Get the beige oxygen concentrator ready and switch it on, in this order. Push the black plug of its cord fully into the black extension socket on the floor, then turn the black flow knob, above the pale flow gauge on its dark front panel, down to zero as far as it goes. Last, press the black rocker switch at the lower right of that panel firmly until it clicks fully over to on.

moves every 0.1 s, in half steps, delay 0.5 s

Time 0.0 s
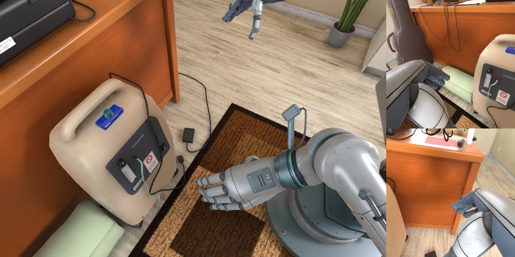C557 R533619420464588469436501577093t515490622i521603619m504605623r487605619l472601598e643575459 L515623301477588542589502545093t515510622i521397619m504395623r487394619l472398598e596603220

hold
Rm500499500
Ri498500500m500485501r500493502l500498501
Ri496500500m500461494r500464501l501481507
Ri495500500m501442477r501442485l504457503
Rm502449466r503439464l509440482
Rm502470470r504461462l509451467
Rr503484472
Rm501497493r501497489l503492483
Rr500499495l501499495
R500502500r500499497l501500498 L500502500
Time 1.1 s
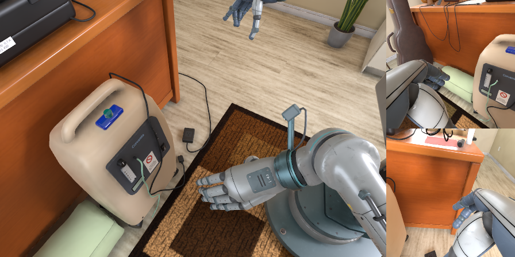C557 R533619420464588469436501577075t515490622i517603619m505556611r487558615l474571605e643575459 L515623301477588542589502545093t515510622i521397619m504395623r487394619l472398598e596603220

R500506500e500506500 L500506500e500506500
R500514500e500514500 L500514500e500514500
R500520500e500522500 L500520500e500522500
R500526500e500528500 L500526500e500526500
R500532500e500532500 L500532500e500532500
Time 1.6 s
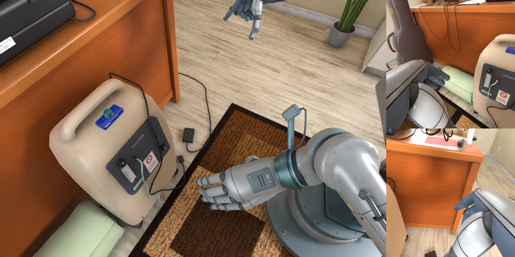C557 R533619420464588469436501577065t515490622i516603619m506537587r491532581l481532572e643575459 L515623301477588542589502545093t515510622i521397619m504395623r487394619l472398598e596603220

R500538500e500538500 L500538500e500538500
R500544500e500540500 L500542500e500542500
R500548500e500542500 L500548500e502544501
R500548500e500542500 L500550500e502544501
R500544500e500542500 L500546500e500542500
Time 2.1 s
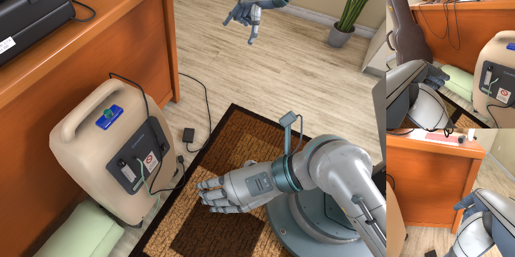C557 R533625420464588469436501577065t515490622i516603619m506537587r491532579l482533571e643579459 L515629301477588542589502545093t515510622i521397619m504395623r487394619l472398598e596607220

R500542500e500544500 L500544500e500544500
R500540500e500542500 L500540500e500542500
R500540500e500542500 L500540500e500542500
R500540500e500542500 L500540500e500540500
R500544500e500542500 L500542500e500542500
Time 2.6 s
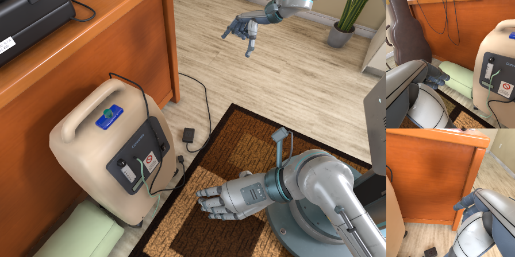C557 R533637420464588469436501577065t515490622i516603619m506537587r491532579l482533571e643590459 L515641301477588542589502546093t515510622i521397619m504395623r487394619l472398598e596618220

R500540500e500540500 L500540500e500542500
R500536500e500538500 L500536500e500538500
R500536500e500538500 L500536500e500536500
R500538500e500538500 L500538500e500538500
R500538500e500538500 L500540500e500538500
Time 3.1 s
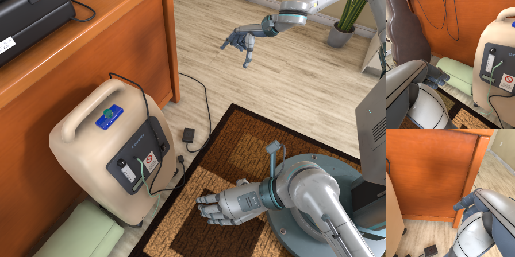C557 R533649420464588469436501577065t515490622i516603619m506537587r491532579l482533571e643602459 L515653301477587542589502545093t515510622i521397619m504395623r487394619l472398598e596630220

R500538500e500538500 L500538500e500538500
R500540500e500538500 L500538500e500538500
R500540500e500538500 L500538500e500538500
R500538500e500538500 L500538500e500538500
R500538500e500538500 L500540500e500540500
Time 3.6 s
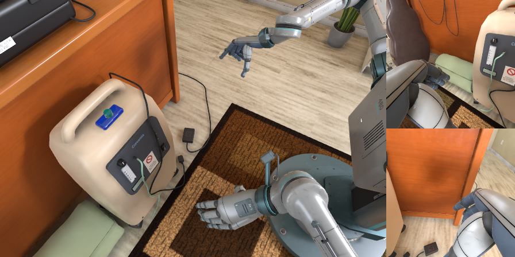C557 R533659420464588469436501577065t515490622i516603619m506537587r491532579l482533571e643613459 L515663301477588542589502546093t515510622i521397619m504395623r487394619l472398598e596641220

R500534500e500538500 L500536500e500536500
R500536500e500538500 L500536500e500536500
R500540500e500538500 L500538500e500538500
R500540500e500538500 L500540500e500540500
R500538500e500538500 L500538500e500538500
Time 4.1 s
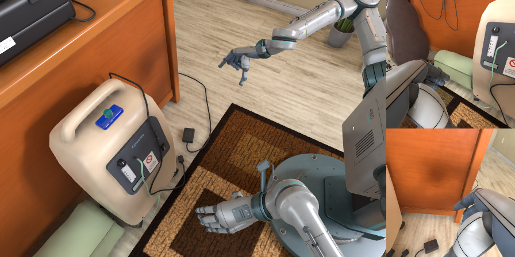C557 R533670420464588469436501577065t515490622i516603619m506537587r491532579l482533571e643623459 L515674301477588542589502545093t515510622i521397619m504395623r487394619l472398598e596651220

R500538500e500538500 L500538500e500538500
R500538500e500538500 L500538500e500538500
R500538500e500538500 L500538500e500538500
R500536500e500538500 L500536500e500538500
R500536500e500538500 L500536500e500536500
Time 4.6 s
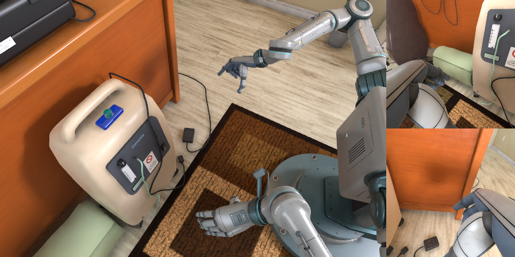C557 R533680420464588469436501577065t515490622i516603619m506537587r491532579l482533571e643634459 L515684301477588542589502545093t515510622i521397619m504395623r487394619l472398598e596662220

R500538500e500538500 L500538500e500536500
R500538500e500538500 L500538500e500536500
R500538500e500538500 L500538500e500538500
R500536500e500536500 L500536500e500538500
R500538500e500536500 L500538500e500538500
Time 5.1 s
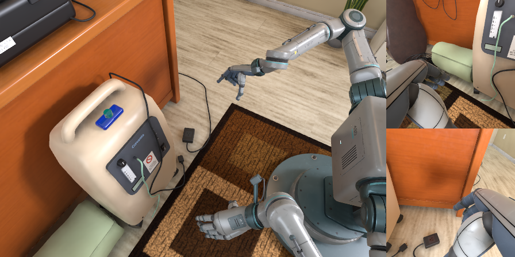C557 R533690420464588469436501577065t515490622i516603619m506537587r491532579l482533571e643644459 L515694301477587542589502545093t515510622i521397619m504395623r487394619l472398598e596672220

R500536500e500536500 L500536500e500536500
R500534500e500534500 L500534500e500534500
R500534500e500534500 L500534500e500534500
R500534500e500536500 L500536500e500536500
R500536500e500536500 L500536500e500536500
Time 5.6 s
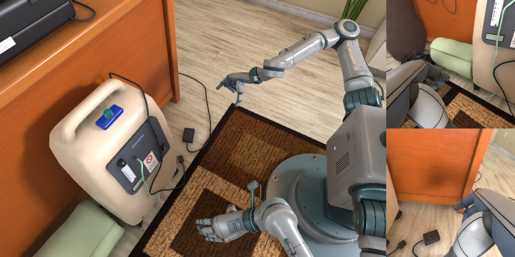C557 R533701420464588469436501577065t515490622i516603619m506537587r491532579l482533571e643654459 L515705301477588542589502545093t515510622i521397619m504395623r487394619l472398598e596682220

R500536500e500536500 L500534500e500534500
R500536500e500536500 L500534500e498536499
R500530500e501536498 L500530500e498534499
R500524500e501532498 L500524500e498530499
R500516500e500522500 L500516500e498520499
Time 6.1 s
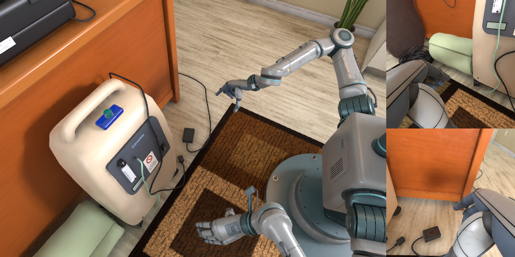C557 R533709420464588469436501577065t515490622i516603619m506537587r491532579l482533571e643664459 L515713301477588542589502545093t515510622i521397619m504395623r487394619l472398598e596692220

R500510500e500512500 L500510500
L500506500
hold
hold
hold
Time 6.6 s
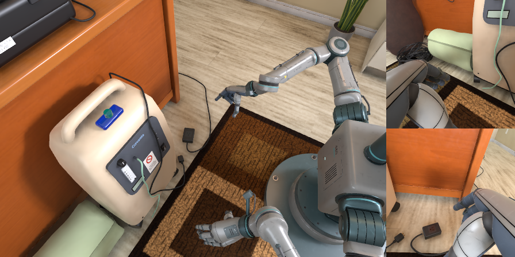C557 R533718420464588469436500577065t515490622i516603619m506537587r491532579l482533571e643674459 L515722301477587542589502545093t515510622i521397619m504395623r487394619l472398598e596701220

R500504500 L500504500
R500512500e500512500 L500512500e500512500
R500528500e500528500 L500528500e500528500
R500544500e500542500 L500544500e500542500
R500548500e500546500 L500548500e500546500
R500544500e500546500 L500544500e500544500
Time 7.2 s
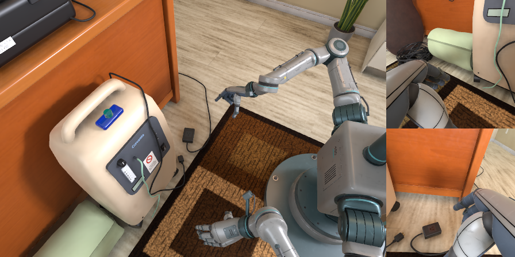C557 R533719420464588469436501577065t515490622i516603619m506537587r491532579l482533571e643675459 L515723301477588542589502545093t515510622i521397619m504395623r487394619l472398598e596703220

R500534500e500540500 L500534500e500538500
R500520500e500522500 L500518500e500522500
hold
L500502500
hold
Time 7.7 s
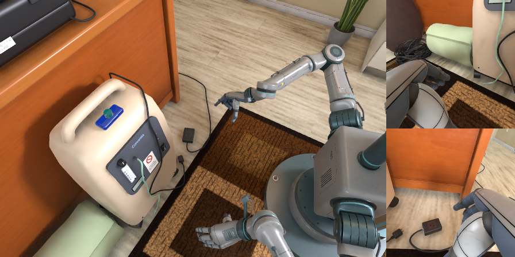C557 R533729420464588469436501577065t515490622i516603619m507537587r491532579l482533571e643683459 L515733301477588542589502546093t515510622i521397619m504395623r487394619l472398598e596711220

hold
R492510487510492497500t500503500i499498501 L500480500
R482522473521484495500t500512500i499489503 L500454500
R470536458532474492500t500512500 L500434500
R463546447541466491500t500511500i500489503 L502424501
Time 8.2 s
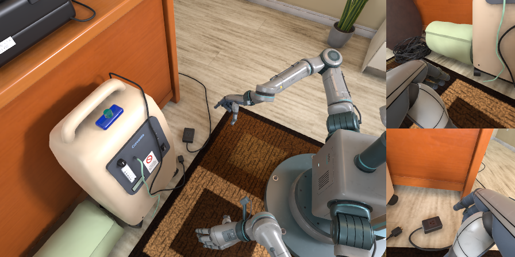C557 R533732420464588469436501577065t515490622i516603619m506537587r491532579l482533571e643688459 L515736301477587542589502545093t515510622i521397619m504395623r487394619l472398598e596716220

R460550438546464490500t500507500i500493501r500500498l501500500 L500432500
R460552438548464489500t501528498i501472501m500498497r500499496l501499497 L499448502
R459554435548462489500t500508500i500491501m500499500r500500499l501500500 L499472502
R459554435546460488500t500496500i500505500m500500501l500500501e404482429 L502490501
R459554440546462488500e410492424
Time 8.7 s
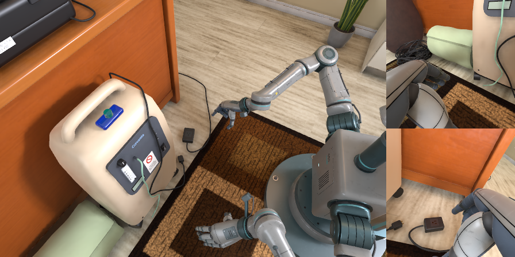C557 R529738414472594481425491566049t515501622i515594621m507537587r491532579l482533571e635682457 L515726301477588542589502546093t515510622i521397619m504395623r487394619l472398598e595710220

R459556441548462489500e414498418
R456558443548462489500
R452560448546462488500
R447562456546462488500
R439566468546462490500
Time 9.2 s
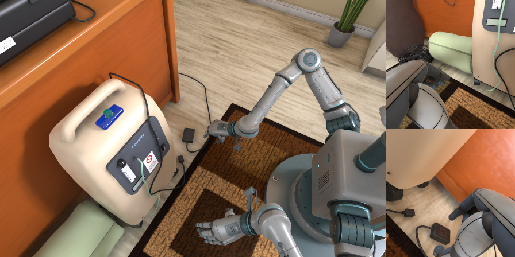C557 R518753398483597516406479527033t515511622i515583623m507536586r491532578l482532570e608671440 L515716301477588542589502546093t515510622i521397619m504395623r487394619l472398598e594701221

R427564496541466491500
R425560523534472493500
R432548532525478496500
R447536530518486498500e483550494
R471518522509494499500e492530504
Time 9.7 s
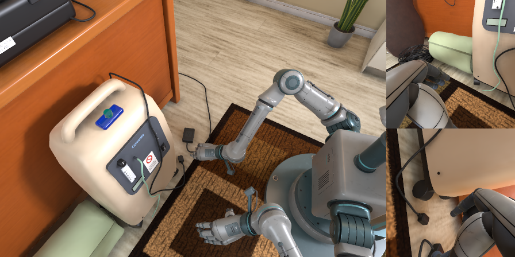C557 R505769385481584552402487484041t515506622i515588622m507536587r491532578l482532570e587674416 L515716301477588542589502546093t515510622i521397619m504395623r487394619l472398598e594701221

R490506511e499508504
hold
hold
hold
hold
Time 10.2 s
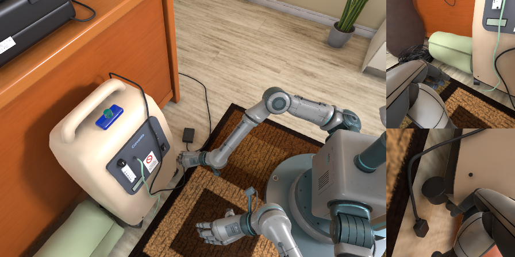C557 R488783390473570567408500462041t515506622i515588622m507536587r491532578l482532570e578688405 L515716301477588542589502546093t515510622i521397619m504395623r487394619l472398598e594701221

R495518502t500512500i500489501
R490538505500498500500t500513499i500488501m500500499r500499498l501500499
R489550507t500504499i500497500m499500500r500499500l501500500
R487548508t500504500i499500500
R489544509
R490536509t500499500i500499500
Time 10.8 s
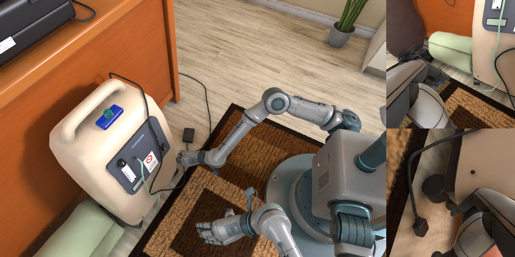C557 R488783391472570566408500462041t515506622i515588622m507536587r491532578l482532570e577689406 L515716301477588542589502546093t515510622i521397619m504395623r487394619l472398598e594701221

R494530511t500500499m501500500r500500499
R497522509t500501500
R498512506i500499500
hold
R500500500i500499500
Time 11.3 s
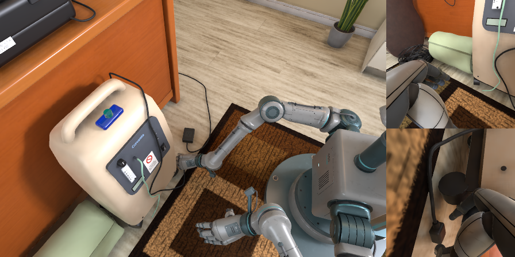C557 R485795393472570566408500461026t515517622i515580623m506536587r491531579l482532570e575700404 L515716301477588542589502546093t515510622i521397619m504395623r487394619l472398598e594701221

Rt500502500i500499500
hold
Rt500502500
Rt500503500i500504500
Rt500504500
Rt500504500i500504500
Rt500504500i500503500
Rt500504500i500503500
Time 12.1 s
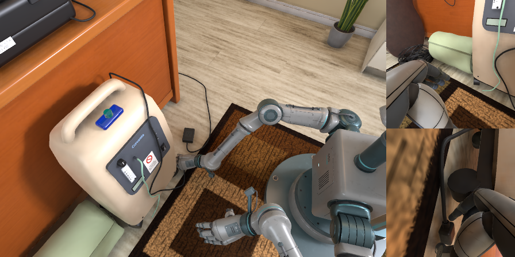C557 R484799395472570566408500461022t515520622i515578623m507536587r491531578l482532570e575704403 L515716301477588542589502546093t515510622i521397619m504395623r487394619l472398598e594701221

Rt500504500
Rt500503500
Rt500503500
Rt500503500
Rt500503500
Rt500503500
Rt500503500
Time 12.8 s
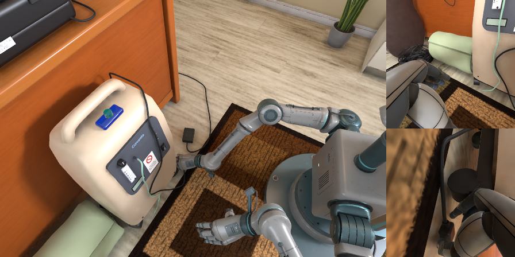C557 R484799395472570566408500461019t515527622i515584623m507536587r491531578l482532570e575704403 L515716301477588542589502546093t515510622i521397619m504395623r487394619l472398598e594701221

Rt500503500
Rt500503500
Rt500504500
hold
Rt500504500
hold
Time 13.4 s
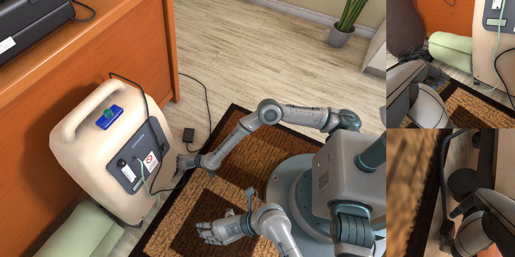C557 R484799395472570566408500461014t515531622i515585623m507536587r491531578l482532570e575704403 L515716301477588542589502546093t515510622i521397619m504395623r487394619l472398598e594701221

hold
Rt500503500
Rt500503500
Rt500503500
Rt500504499
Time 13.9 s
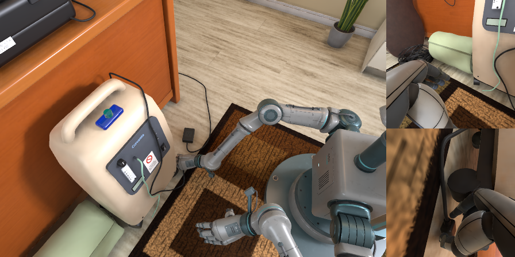C557 R484799395472570566408500461010t516535622i515585623m507536587r491531578l482532570e575704403 L515716301477588542589502546093t515510622i521397619m504395623r487394619l472398598e594701221

hold
Rt500504499
Rt499503500
hold
Rt500501499i500498500
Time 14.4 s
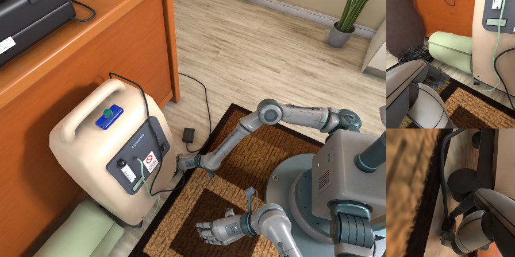C557 R484799395472570566408500461007t516538623i515585623m507536587r491531578l482532570e575704403 L515716301477588542589502546093t515510622i521397619m504395623r487394619l472398598e594701221

Rt502520490i501477499m500499497r500500497l500500499
Rt500504499i500496500m500499500r500500499l500501501
Rt500507496i500492500m500499499
Rt503525486i503473496m500498497r500499497l501500498
Rt507539472i506454488m500498496r500499496l502499496
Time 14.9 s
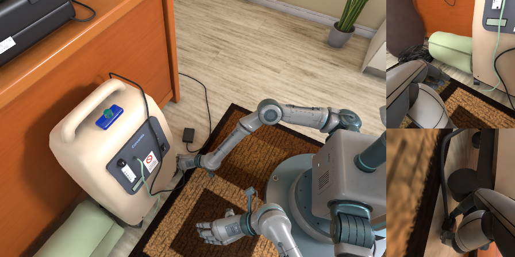C557 R484799395472570566408500461006t516540623i515585623m507537587r491531578l482532570e575704403 L515716301477588542589502546093t515510622i521397619m504395623r487394619l472398598e594701221

Rt507542468i506451484m500498496r500499496
Rt507543468i507452483m500498496r500499496l502499496
Rm500498496r500499496l501499496
Rm500498496r500499496l501499496
Rm500498496r500499496l501500496
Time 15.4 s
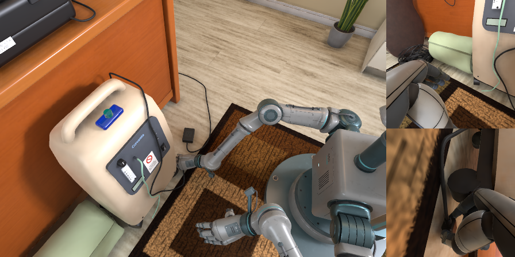C557 R484799395472570566408500461001t516541621i515579623m507536585r491531577l482532569e575704403 L515716301477588542589502546093t515510622i521397619m504395623r487394619l472398598e594701221

Rm500499496r500499496l501500497
Rm500499496r500499496l501500497e499494491
R498500499m500499496r500499496l500500498e496488475
Rm500499496r500500496e497480465
R500498500m500499496l500501499e497480461
R507478504492502499500m500499496r500500497e503462491
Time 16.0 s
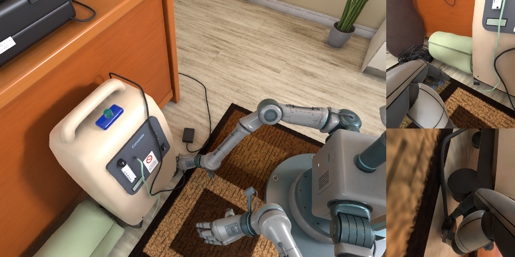C557 R484799395472570566408500461000t516542621i515578623m506535582r492529571l483530562e575704403 L515716301477588542589502546093t515510622i521397619m504395623r487394619l472398598e594701221

R515450512477506499500t508541469m500499496r500500497e512436525
R517434523463510498500m501499496e524426559 L500498500
R518438534448512497500m501499496r500501498
R514450539440514496500
R510464544438514496500
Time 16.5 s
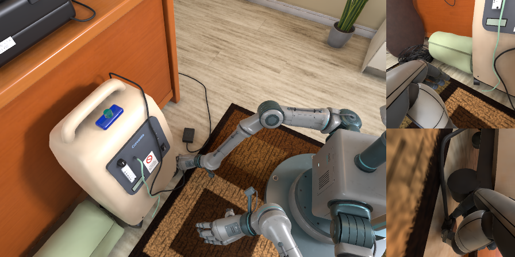C557 R484799395472570566408500461000t516542621i515578623m506534577r492528566l483530557e574701397 L515716301477588542589502546093t515510622i521397619m504395623r487394619l472398598e594701221

R509478548440514496500
R510484552440514496500
R511488554440514496500
R509490560437514497500
R509492565437514497500
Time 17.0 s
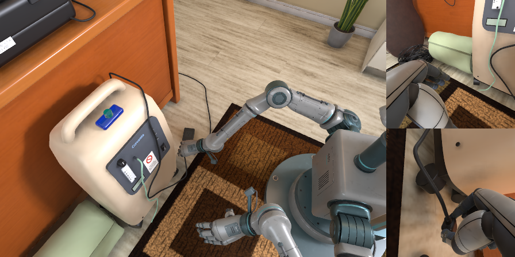C557 R488786401479590538405489472000t516542621i515578623m507533571r492529564l483531557e581686414 L515716301477587543589502546093t515510622i521397619m504395623r487394619l472398598e594702221

R511496567440514496500
R515504568440512496500
R517512567442512497500
R518516563451512496500
R517518555459510496500
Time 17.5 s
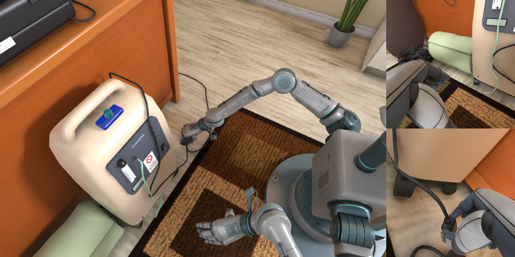C557 R491782413484598486402483494000t516542621i515578623m507533571r492529564l483531557e589685428 L515716301477587542589502546093t515510622i521397619m504395623r487394619l472398598e594702221

R510510531475506500500
R506504515
hold
hold
hold
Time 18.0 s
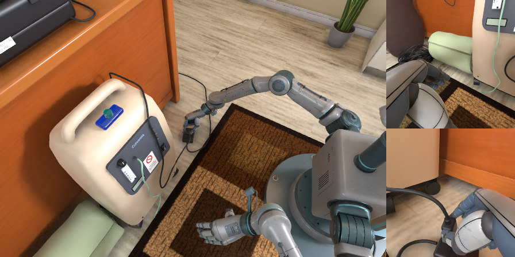C557 R494783430483578440402489514000t516542621i515578623m507533571r492529564l483531557e591696436 L515716301477588542589502546093t515510622i521397619m504395623r487394619l472398598e594702221

R500500500t507541470m500500499
hold
hold
hold
hold
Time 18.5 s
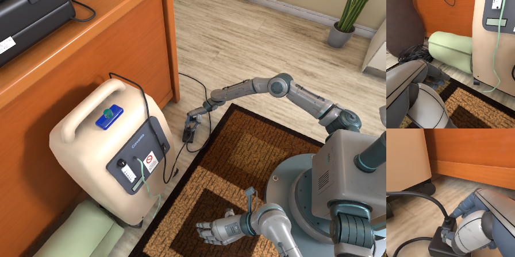C557 R496784434481571433402491518000t516542621i515578623m507533571r492529564l483531557e592702438 L515716301477588542589502546093t515510622i521397619m504395623r487394619l472398598e594701221

hold
hold
hold
hold
hold
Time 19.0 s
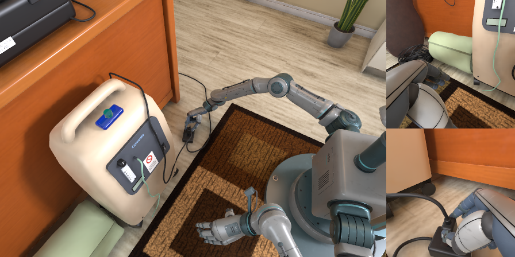C557 R496784434481572433402491518000t515542621i515578623m507533570r492529564l483531557e592702438 L515716301477588542589502546093t515510622i521397619m504395623r487394619l472398598e594701221

hold
hold
hold
hold
hold
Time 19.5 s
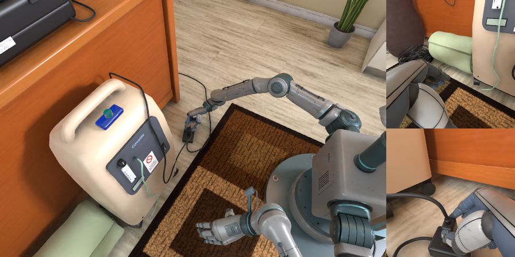C557 R496784434481572433402491518000t515542621i515578623m507533570r492529564l483531557e592702438 L515716301477588542589502546093t515510622i521397619m504395623r487394619l472398598e594701221

hold
hold
hold
hold
hold
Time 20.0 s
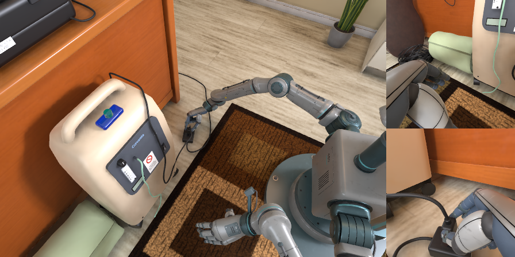C557 R496784434481572433402491518000t515542621i515578623m507533570r492529564l483531557e592702438 L515716301477588542589502546093t515510622i521397619m504395623r487394619l472398598e594701221

R498498499498498493500
R497498501498498489500
R497498501498496487500
R499500502498496489500
R498502499498498493500
R500506500
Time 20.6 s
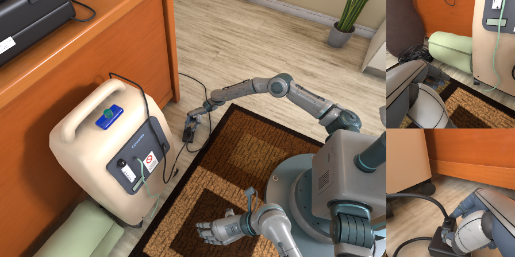C557 R496784434481572433402491518000t515542621i515578623m507533570r492529564l483531557e592702438 L515716301477588542589502546093t515510622i521397619m504395623r487394619l472398598e594701221

R500506500
R500508500
R500510500t507540471
R500514500
R500516500
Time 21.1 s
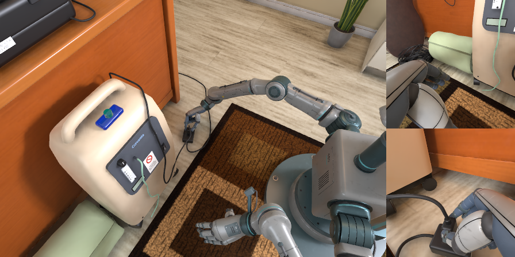C557 R496784434490572431401501515000t515542621i515578623m507533570r492529564l483531557e589703435 L515716301477588542589502546093t515510622i521397619m504395623r487394619l472398598e594701221

R501516498
R504518499
R511528498
R516538495
R522546493t506539473i506450483
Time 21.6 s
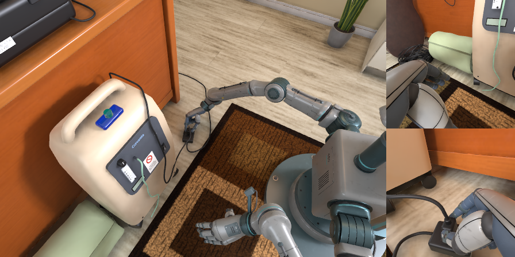C557 R496786434490572431401501515000t515542621i515578623m507533570r492529564l483531557e589706434 L515716301477588542589502546093t515510622i521397619m504395623r487394619l472398598e594701221

R522550491t506539470
R523552489
R525552489499500496500
R525548494501500498500t502533474e499510502
Re499512502
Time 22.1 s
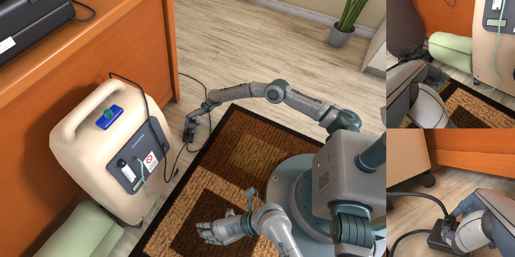C557 R496788434489571431401500516000t517543621i516580623m507533570r492529564l483531557e590708435 L515716301476587543589502546093t515510622i521397619m504395623r487394619l472398598e594701221

R517538493499500496500t499528478
hold
Rt498526481
hold
R510524497499500489500
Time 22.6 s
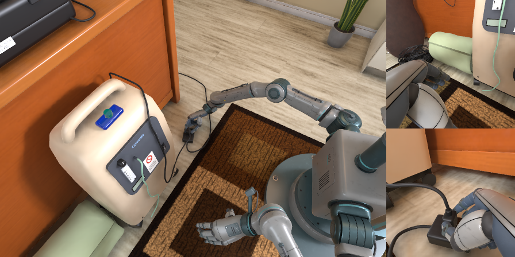C557 R498791434486571431401496516000t523552616i517588622m507533570r492529564l483531557e591708436 L515716301476587543589502546093t515510622i521397619m504395623r487394619l472398598e594701221

R505514498499500485500
R503504497
R501494498
R501482498t500529477i507441485l499499501
R499474497t500532474i508444486
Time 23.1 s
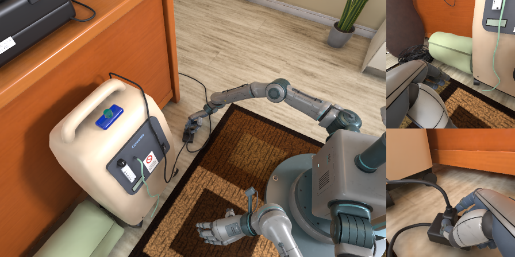C557 R498792434485571431401495515000t525555615i516592621m507533570r492529564l483531556e591709437 L515716301476587543589502546093t515510622i521397619m504395623r487394619l472398598e594701221

R497478501t500533472
hold
Ri509443485l502501500
R500498500
hold
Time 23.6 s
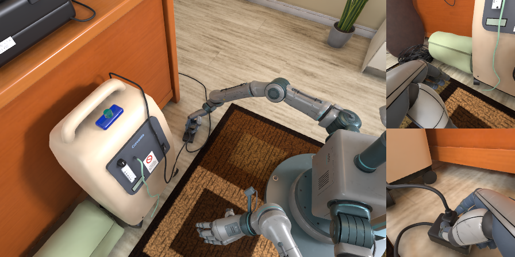C557 R499790434491572431401501515000t524551618i513586622m507533570r492529564l483531557e590706436 L515716301477588542589502546093t515510622i521397619m504395623r487394619l472398598e594701221

R500500500
R500512500
R500526500t500526480i507455493
R500522500t499510495i502485501l501500500
R500510500t500499500i500501500l500499500
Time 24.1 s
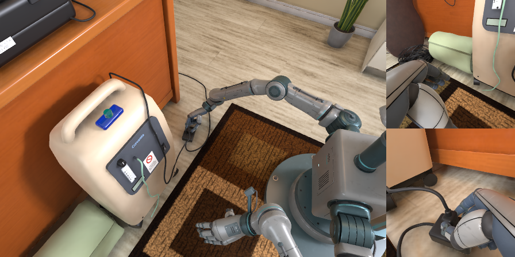C557 R498787433490572431401501515000t523552618i513588622m507533570r492529564l483531557e590704436 L515716301477588542589502546093t515510622i521397619m504395623r487394619l472398598e594701221

Rt499498500i499504499l500500501
Rt499496500i500505499l500501500
R500504500t495468502i501509498m500500506r500499505l500501504
Rt493466503i502506499m499502509r499501510l500500505
R500500500t494473502i502499501m499502509l500500507
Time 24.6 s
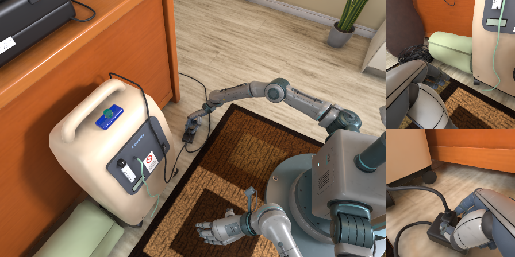C557 R498790434490571431401501515000t524550619i513588622m507533570r492529564l483531556e590707435 L515716301477588542589502546093t515510622i521397619m504395623r487394619l472398598e594701221

Rt495488501i501492502m499503509r499502508l500501510
Ri500489502m500502507r500502505 Li499500500m500504501r500501500
Ri500489501m500501506r500501503 Li497500500m500521500r500515503l500505503
Ri500491501r500501502 Li496500500m501551487r500544498l502527507
Ri501493501r500500501l500501502 Li496500500m502558471r503565474l506553497
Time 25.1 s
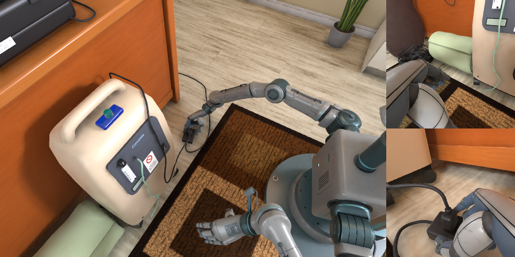C557 R498791434490571431401501515029t519521621i514597620m507534577r492529570l482531561e590708435 L515716301477588542589502546093t515510622i521397619m504395623r487394619l472398598e594701221

Ri500495501 Li497500500m502542470r504556459l509559476
Lm501519479r503529466l507540470
Rl500500501 Lr502509480l504516477
Lm500504493r500502493l502504491
R501498503t500497500i501500500 L498500499t500495500i500504501r500501495l502502493
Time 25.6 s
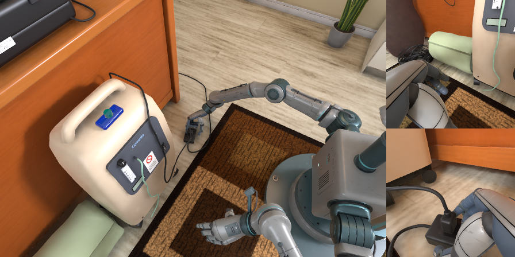C557 R498791434490571431401501515031t515514622i515584622m506536586r491531577l482532569e590708435 L515716301477588542589502546087t515510622i519397619m504419623r487412622l472407602e594701221

R502474511i500501500 L489492502497504508500t500488500i499511503l502502495
R509446524t500498500 L478482507493510519500t500488500
R539428528i500501500e530420523 L466468514489514532500t500489500i500507502m500500499
R574426523i500502500e554394533 L452458517486520542500t500488500i500510502e492494504
R601436514e577392539 L444450521483522549500t500494500i500505501e490500505
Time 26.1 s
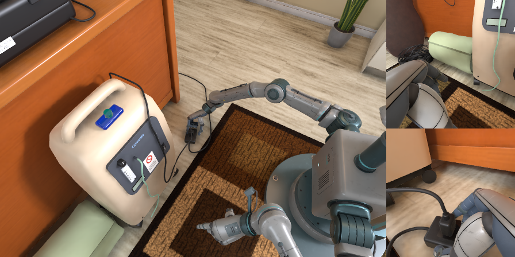C557 R498791434490572431401501515029t515515622i515581623m506536586r491531578l482532570e590708435 L515716301477588542589502546066t515510622i516397619m506462591r491468581l480466576e594701221

R614454501e586408534 L442452520482522551500t501477498i501525501m500501497r500501496l501500497
R616460495499500497500 L442450520482524551500t500501500i500504501m501500500r500500499l501500500
R612460494 L438448519484524554500t500503500m500500501
R593470494 L438450519484524554500t499508500r500500501
R569478496 L438450519482524553500t500499500i500501500
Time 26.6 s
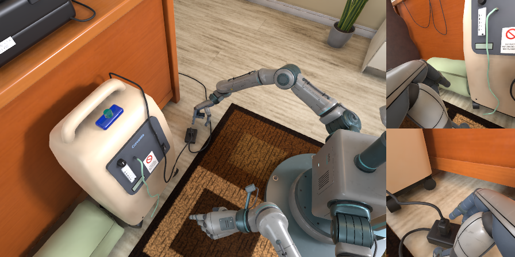C557 R507777439490572431401501516032t515512622i515582623m506536586r491531578l482532571e597691441 L507709303462584539591525535043t515494622i515409622m506464587r491468579l481468571e593699221

R541488497 L437448518482524551500t502474495i502528497m500501497r500501497l501500498
R515496499 L436446520484524552500t500499500i500499500m500500499r500500499l501500500
L438448521486522548500m500499500r500500501
L442454520486520542500i499484500m500499502r500500501
L442452520487518538500m500500501
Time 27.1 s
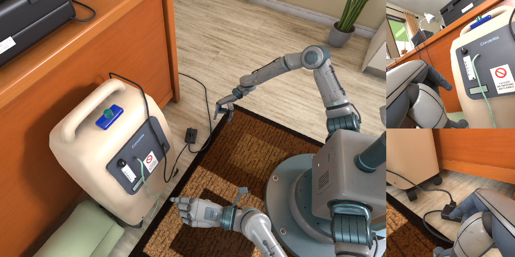C557 R537765438489572431401501516032t515512622i515583623m506536586r491531578l482532571e620671447 L488694309432563538569572505033t515489622i515417623m506464587r491468578l481468571e590697223

L442448520491514533500
L442444522493512527500t500501500
L448448522495510521500
L456456519495506513500
L473472512497502508500
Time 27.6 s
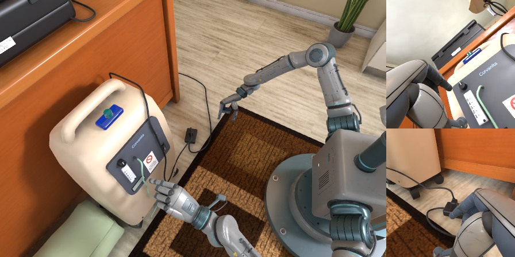C557 R540764438490572431401502516032t515512622i515583623m506536586r491531578l482532571e624669447 L472680314419539544535592483030t515486622i515419623m506463586r491469578l482468570e581692229

hold
L500498500
hold
hold
L487510513t500497500i500506500
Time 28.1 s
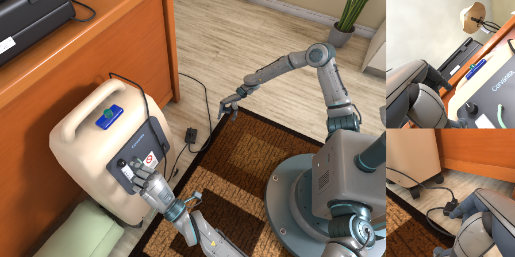C557 R540764438490572431401502516032t515512622i515583623m506536586r491531578l482532571e624669447 L457666320417525550512596473032t515488622i515417623m506464587r491469578l482468570e567693239

L472520526t500495500i500507500
L467524529i500507500
L471518524i500505500
L473512518
L478508516t500499500
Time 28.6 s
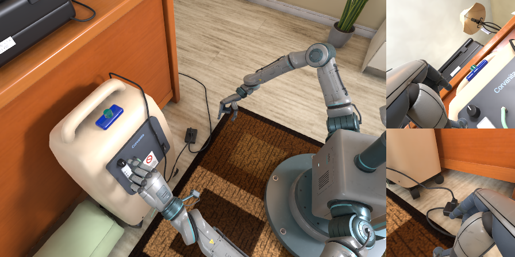C557 R540764438490572431401502516032t515512622i515583623m506536586r491531578l482532571e624669447 L456665321417524550511596473032t515487622i515417623m506464587r491469578l482468570e566693241

L487504508i500502500
Lt501489498i501513499m500501497r500501497l501500498
Lt500499500i499500500m500499500r500500499l500499500
Lt501489498i501509499m500501498r500500497l501500499
Lt501481495i502517496m500502496r500501496l501500497
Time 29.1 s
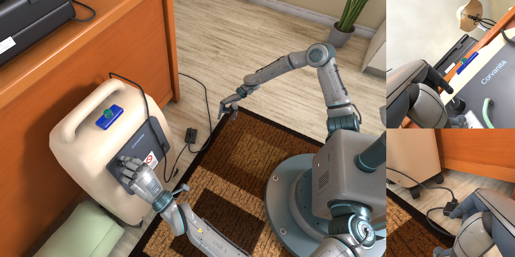C557 R540764438490572431401502516032t515512622i515583623m506536586r491531578l482532571e624669447 L449670327417524550511596473023t515483622i516426623m506464587r491469578l482468570e560692248

Lt503470489i505530490m500502496l502501496
L500502500500502500500t502475490i504528490m500502496r500501496l502500496
L501500498503500499500t502475489i505529489m501501496r500501496l502500496
L500500500516496491500m501501496r500501496l501500496
L502500501532492481500m500501496r500501496l501501496
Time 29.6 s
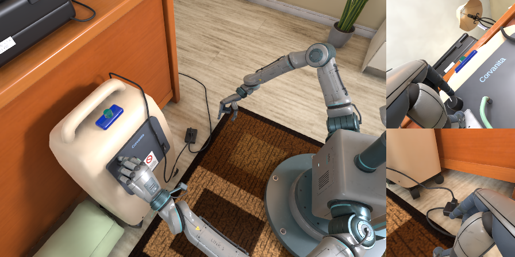C557 R540764438490572431401502516032t515512622i515583623m506536586r491531578l482532571e624669447 L447670328417524550511596473014t516477621i516432623m506464586r491469577l482468569e559692250

L501498503543488473500t503475489m500501496r500501496l501500496e504482501
L499498502552486467500t505475489m500501496r500501496l501500497e505456510
L500500500554484466500t507475489m500501496r500500496l500500497
L499500497565480459500t510474489m500501496r500500496
L499500497581476450500
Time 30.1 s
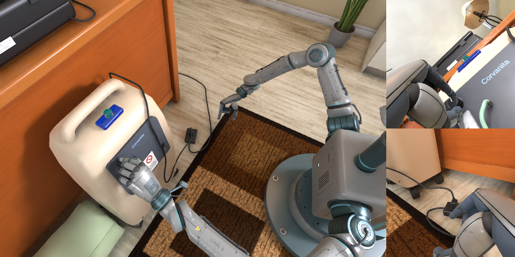C557 R540764438490572431401502516032t515512622i515583623m506536586r491531578l482532571e624669447 L447670328417523551516597482002t515469620i517437622m507467578r492471571l483469562e559693250

L500502500587474445500t510474488m500500497r500500497
L500502500587474443500
L499502502587474443500
L501500503587476443500e487484544
L501500503589474444500
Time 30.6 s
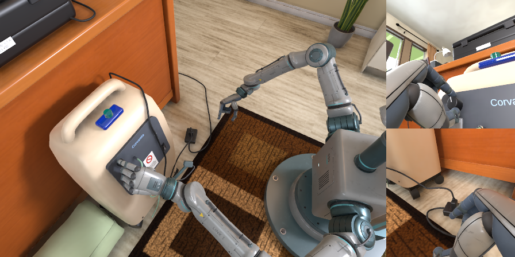C557 R540764438490572431401502516032t515512622i515583623m506536586r491531578l482532571e624669447 L447670328417523552545581537001t512469620i518438622m507468572r492472566l483469557e560686252

L501502503587474445500
L501500503573480453500
L501500503551486469500
L501500503527492484500
L501500503511496493500
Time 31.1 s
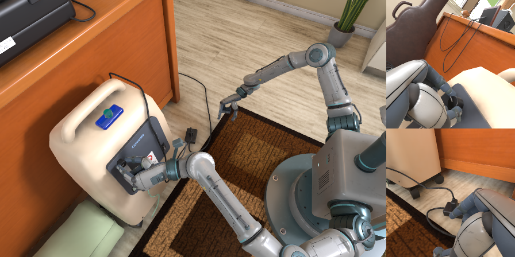C557 R540764438490572431401502516032t515512622i515583623m506536586r491531578l482532571e624669447 L447670327417523551552499585001t515469620i518437622m507468570r492472565l483469556e557679263

hold
hold
Lt505484494i500518494
L502500501t501497499i500503499r500500499
L503500499t500502500i501498500r500500501
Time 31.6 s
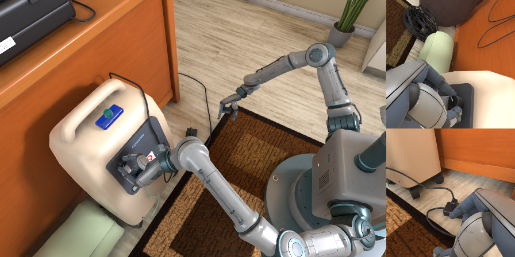C557 R540764438490572431401502516032t515512622i515583623m506536586r491531578l482532571e624669447 L447670327417524551532445577001t515469620i518437622m507468570r492472565l483469556e555677271

L508498496t500504500i501497500r499500500
L524492485t499508500i500495500m500500503r500500502l500500502
L542488476497500503500t500507501i498492501m500498509r500500503l500501505
L558500484484504509500m500497512r500498509l500499507
L571518501471506517500i498497500m500498510l500500507e521506444
L574530517459508526500t500501501m499498508r500499505l500498508
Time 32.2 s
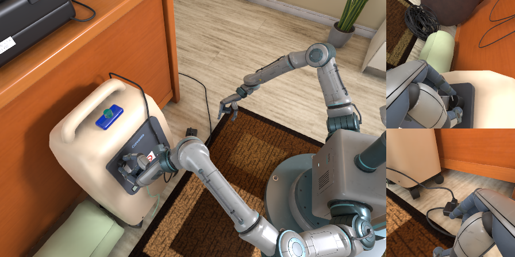C557 R540764438490572431401502516032t515512622i515583623m506536586r491531578l482532571e624669448 L447670328417524551531445577004t515470620i518435623m507468570r492472565l483469557e555677271

L572536529454510529500m499498505r499498505l499498507
L565542537452510530500i499500500r500499503l500499502
L559546544452508530500l500499502
L549554553452508530500r500500501l500500502
L540556562452510530500
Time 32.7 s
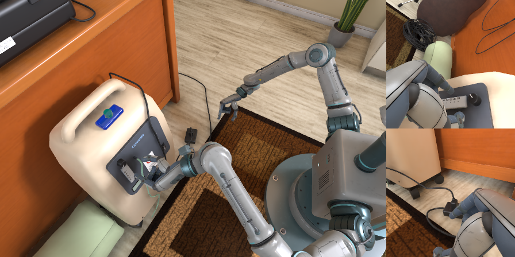C557 R540764438490571431401502516032t515512622i515583623m506536586r491531578l482532571e624669448 L460671325417524550537456582016t515478621i516426623m507466581r492470573l483469563e560676259

L529562569452510528500
L520560570457508526500
L515552562465508522500e479496562
L510540546473506516500
L504522525486504510500
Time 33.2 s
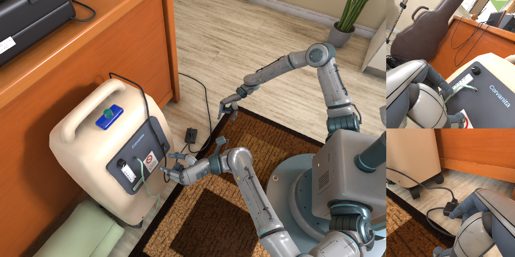C557 R540764438490572431401502516032t515512622i515583623m506536586r491531578l482532571e624669447 L478684337414522547550513586018t515478622i515427623m506464586r492469578l482468569e563674256

hold
L500500500500500500500
hold
Li500499500
Lt515495501i500492500m500498503r500499501
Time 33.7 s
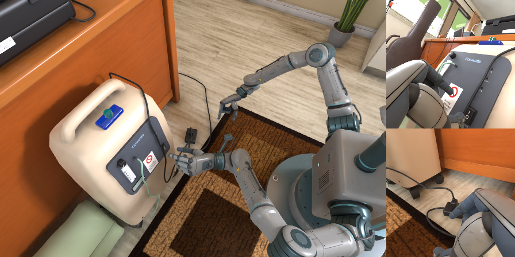C557 R540764438490572431401502516032t515512622i515583623m506536586r491531578l482532571e624669447 L483697352414520546550549571018t515478622i515427623m506464586r491469578l482468570e558671271

Lt540475494i502466494m498479527r499494514l500499505
Lt551454479i506446481m497428535r493454539l492480526
Lt537439463i510447473m497402514r492415530l480442529
Lt503438456i509466475m500411485r493405502l478422509
Lt488459469i506485485l486436489
Lt487482487i502497497m502489492l495470486
Lt494498500i498509509m501506505r500491492l499491492
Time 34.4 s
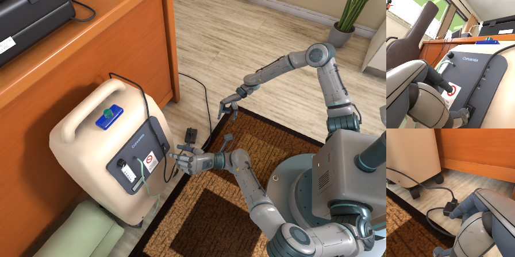C557 R540764438490572431401502516032t515512622i515583623m506536586r491531578l482532571e624669448 L483698353414520546549550571019t532472623i515416623m506460594r491468582l482468571e558671273

Lt497513509i492538526m499540521r501514509l499501501
Lt490527513i491568526m500581510r503562518l504528514
Lt479539509i495575514m502593483r506590498l514566507
Lt468545496i499549502m502565468r507582472l519574484
Lm502528475
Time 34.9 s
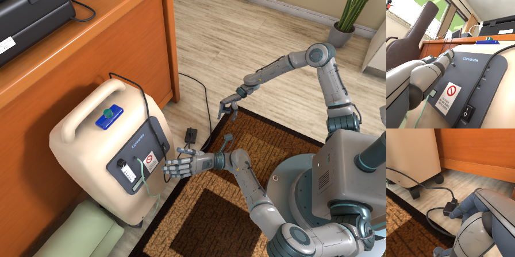C557 R540764438490572431401502516032t515512622i515583623m506536586r491531578l482532571e624669448 L483698353414520546549550571026t561399575i526362594m504354602r483368602l460389590e558671273

Lt486518494i500506499r502517476
Lt495505497m501504493r502505488l505505489
L496500501t499502499i500503499r501503493l503502494
L480506510t498502499i500503499l502501495
L464510519i501503499m500501498
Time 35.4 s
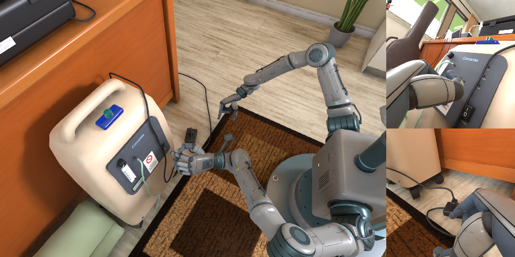C557 R540764438490572431401502516032t515512622i515583623m506536586r491531578l482532571e624669448 L483698353414520546549550571000t537435586i517441622m505454602r489451604l471447597e558671273

L464510519l500500499
L473508516t499500500
L482506511i500501500
L486504510
L487502508
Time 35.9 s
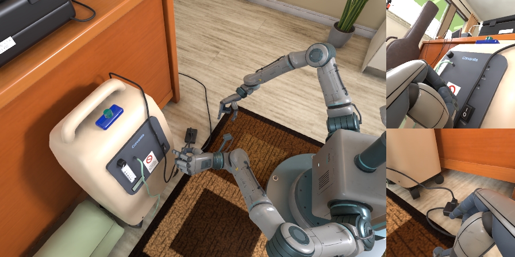C557 R540764438490572431401502516032t515512622i515583623m506536586r491531578l482532571e624669447 L481698354414520546549550571000t523455581i517448620m506463588r491469578l480468572e557672274

L489504507
L490504505
hold
Li499498501
Li499497501
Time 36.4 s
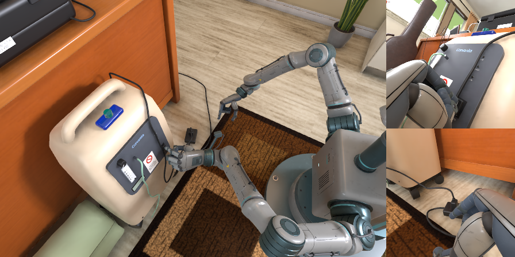C557 R540764438490572431401502516032t515512622i515583623m506536586r491531578l482532571e624669447 L474700357414520546549550571000t522455580i518450619m506463587r491469578l480468571e554675279

hold
Li499496501
L496504505
L512500496
L531494483i500498501
L554488466i500502500e518480460
R500500500 L568488456e526476450
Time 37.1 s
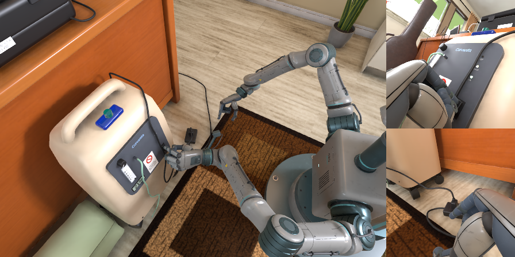C557 R540764438490572431401502516032t515512622i515583623m506536586r491531578l482532571e624669448 L473700358413519546549550571000t522455580i518452619m506463587r491469578l480468571e554675279

L576492450i500501500e531474447
L578496451e533474454
L575500454e532478456
L569500458e530482462
L557500464e526486469
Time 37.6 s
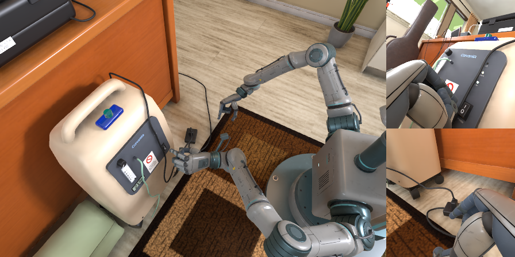C557 R540764438490571431401502516032t515512622i515583623m506536586r491531578l482532571e624669448 L480699354414520546549550571000t522455580i518449620m506463587r491469578l480468571e556672275

L541500472e519490477
L522502484e510496489
hold
hold
hold
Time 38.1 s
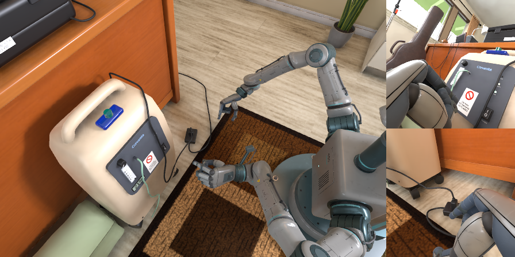C557 R540764438490571431401502516032t515512622i515583623m506536586r491531578l482532571e624669447 L500698342414520546550550571000t522455580i518450619m506463587r491469578l480468571e565666262

hold
hold
hold
hold
hold
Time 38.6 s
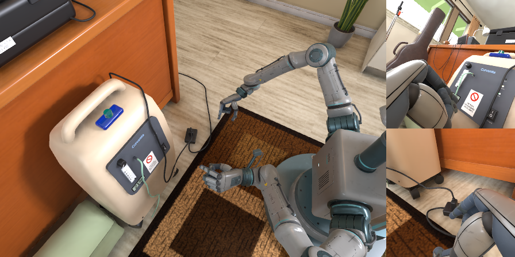C557 R540764438490571431401502516032t515512622i515583623m506536586r491531578l482532571e624669448 L506698338414520546549550571000t522455580i518450619m506463587r491469578l480468571e568665258

hold
hold
hold
hold
hold
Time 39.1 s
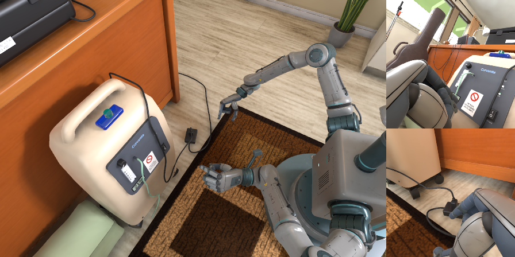C557 R540764438490572431401502516032t515512622i515583623m506536586r491531578l482532571e624669448 L506698338414520546549550571000t522455580i518450619m506463587r491469578l480468571e568665258

done
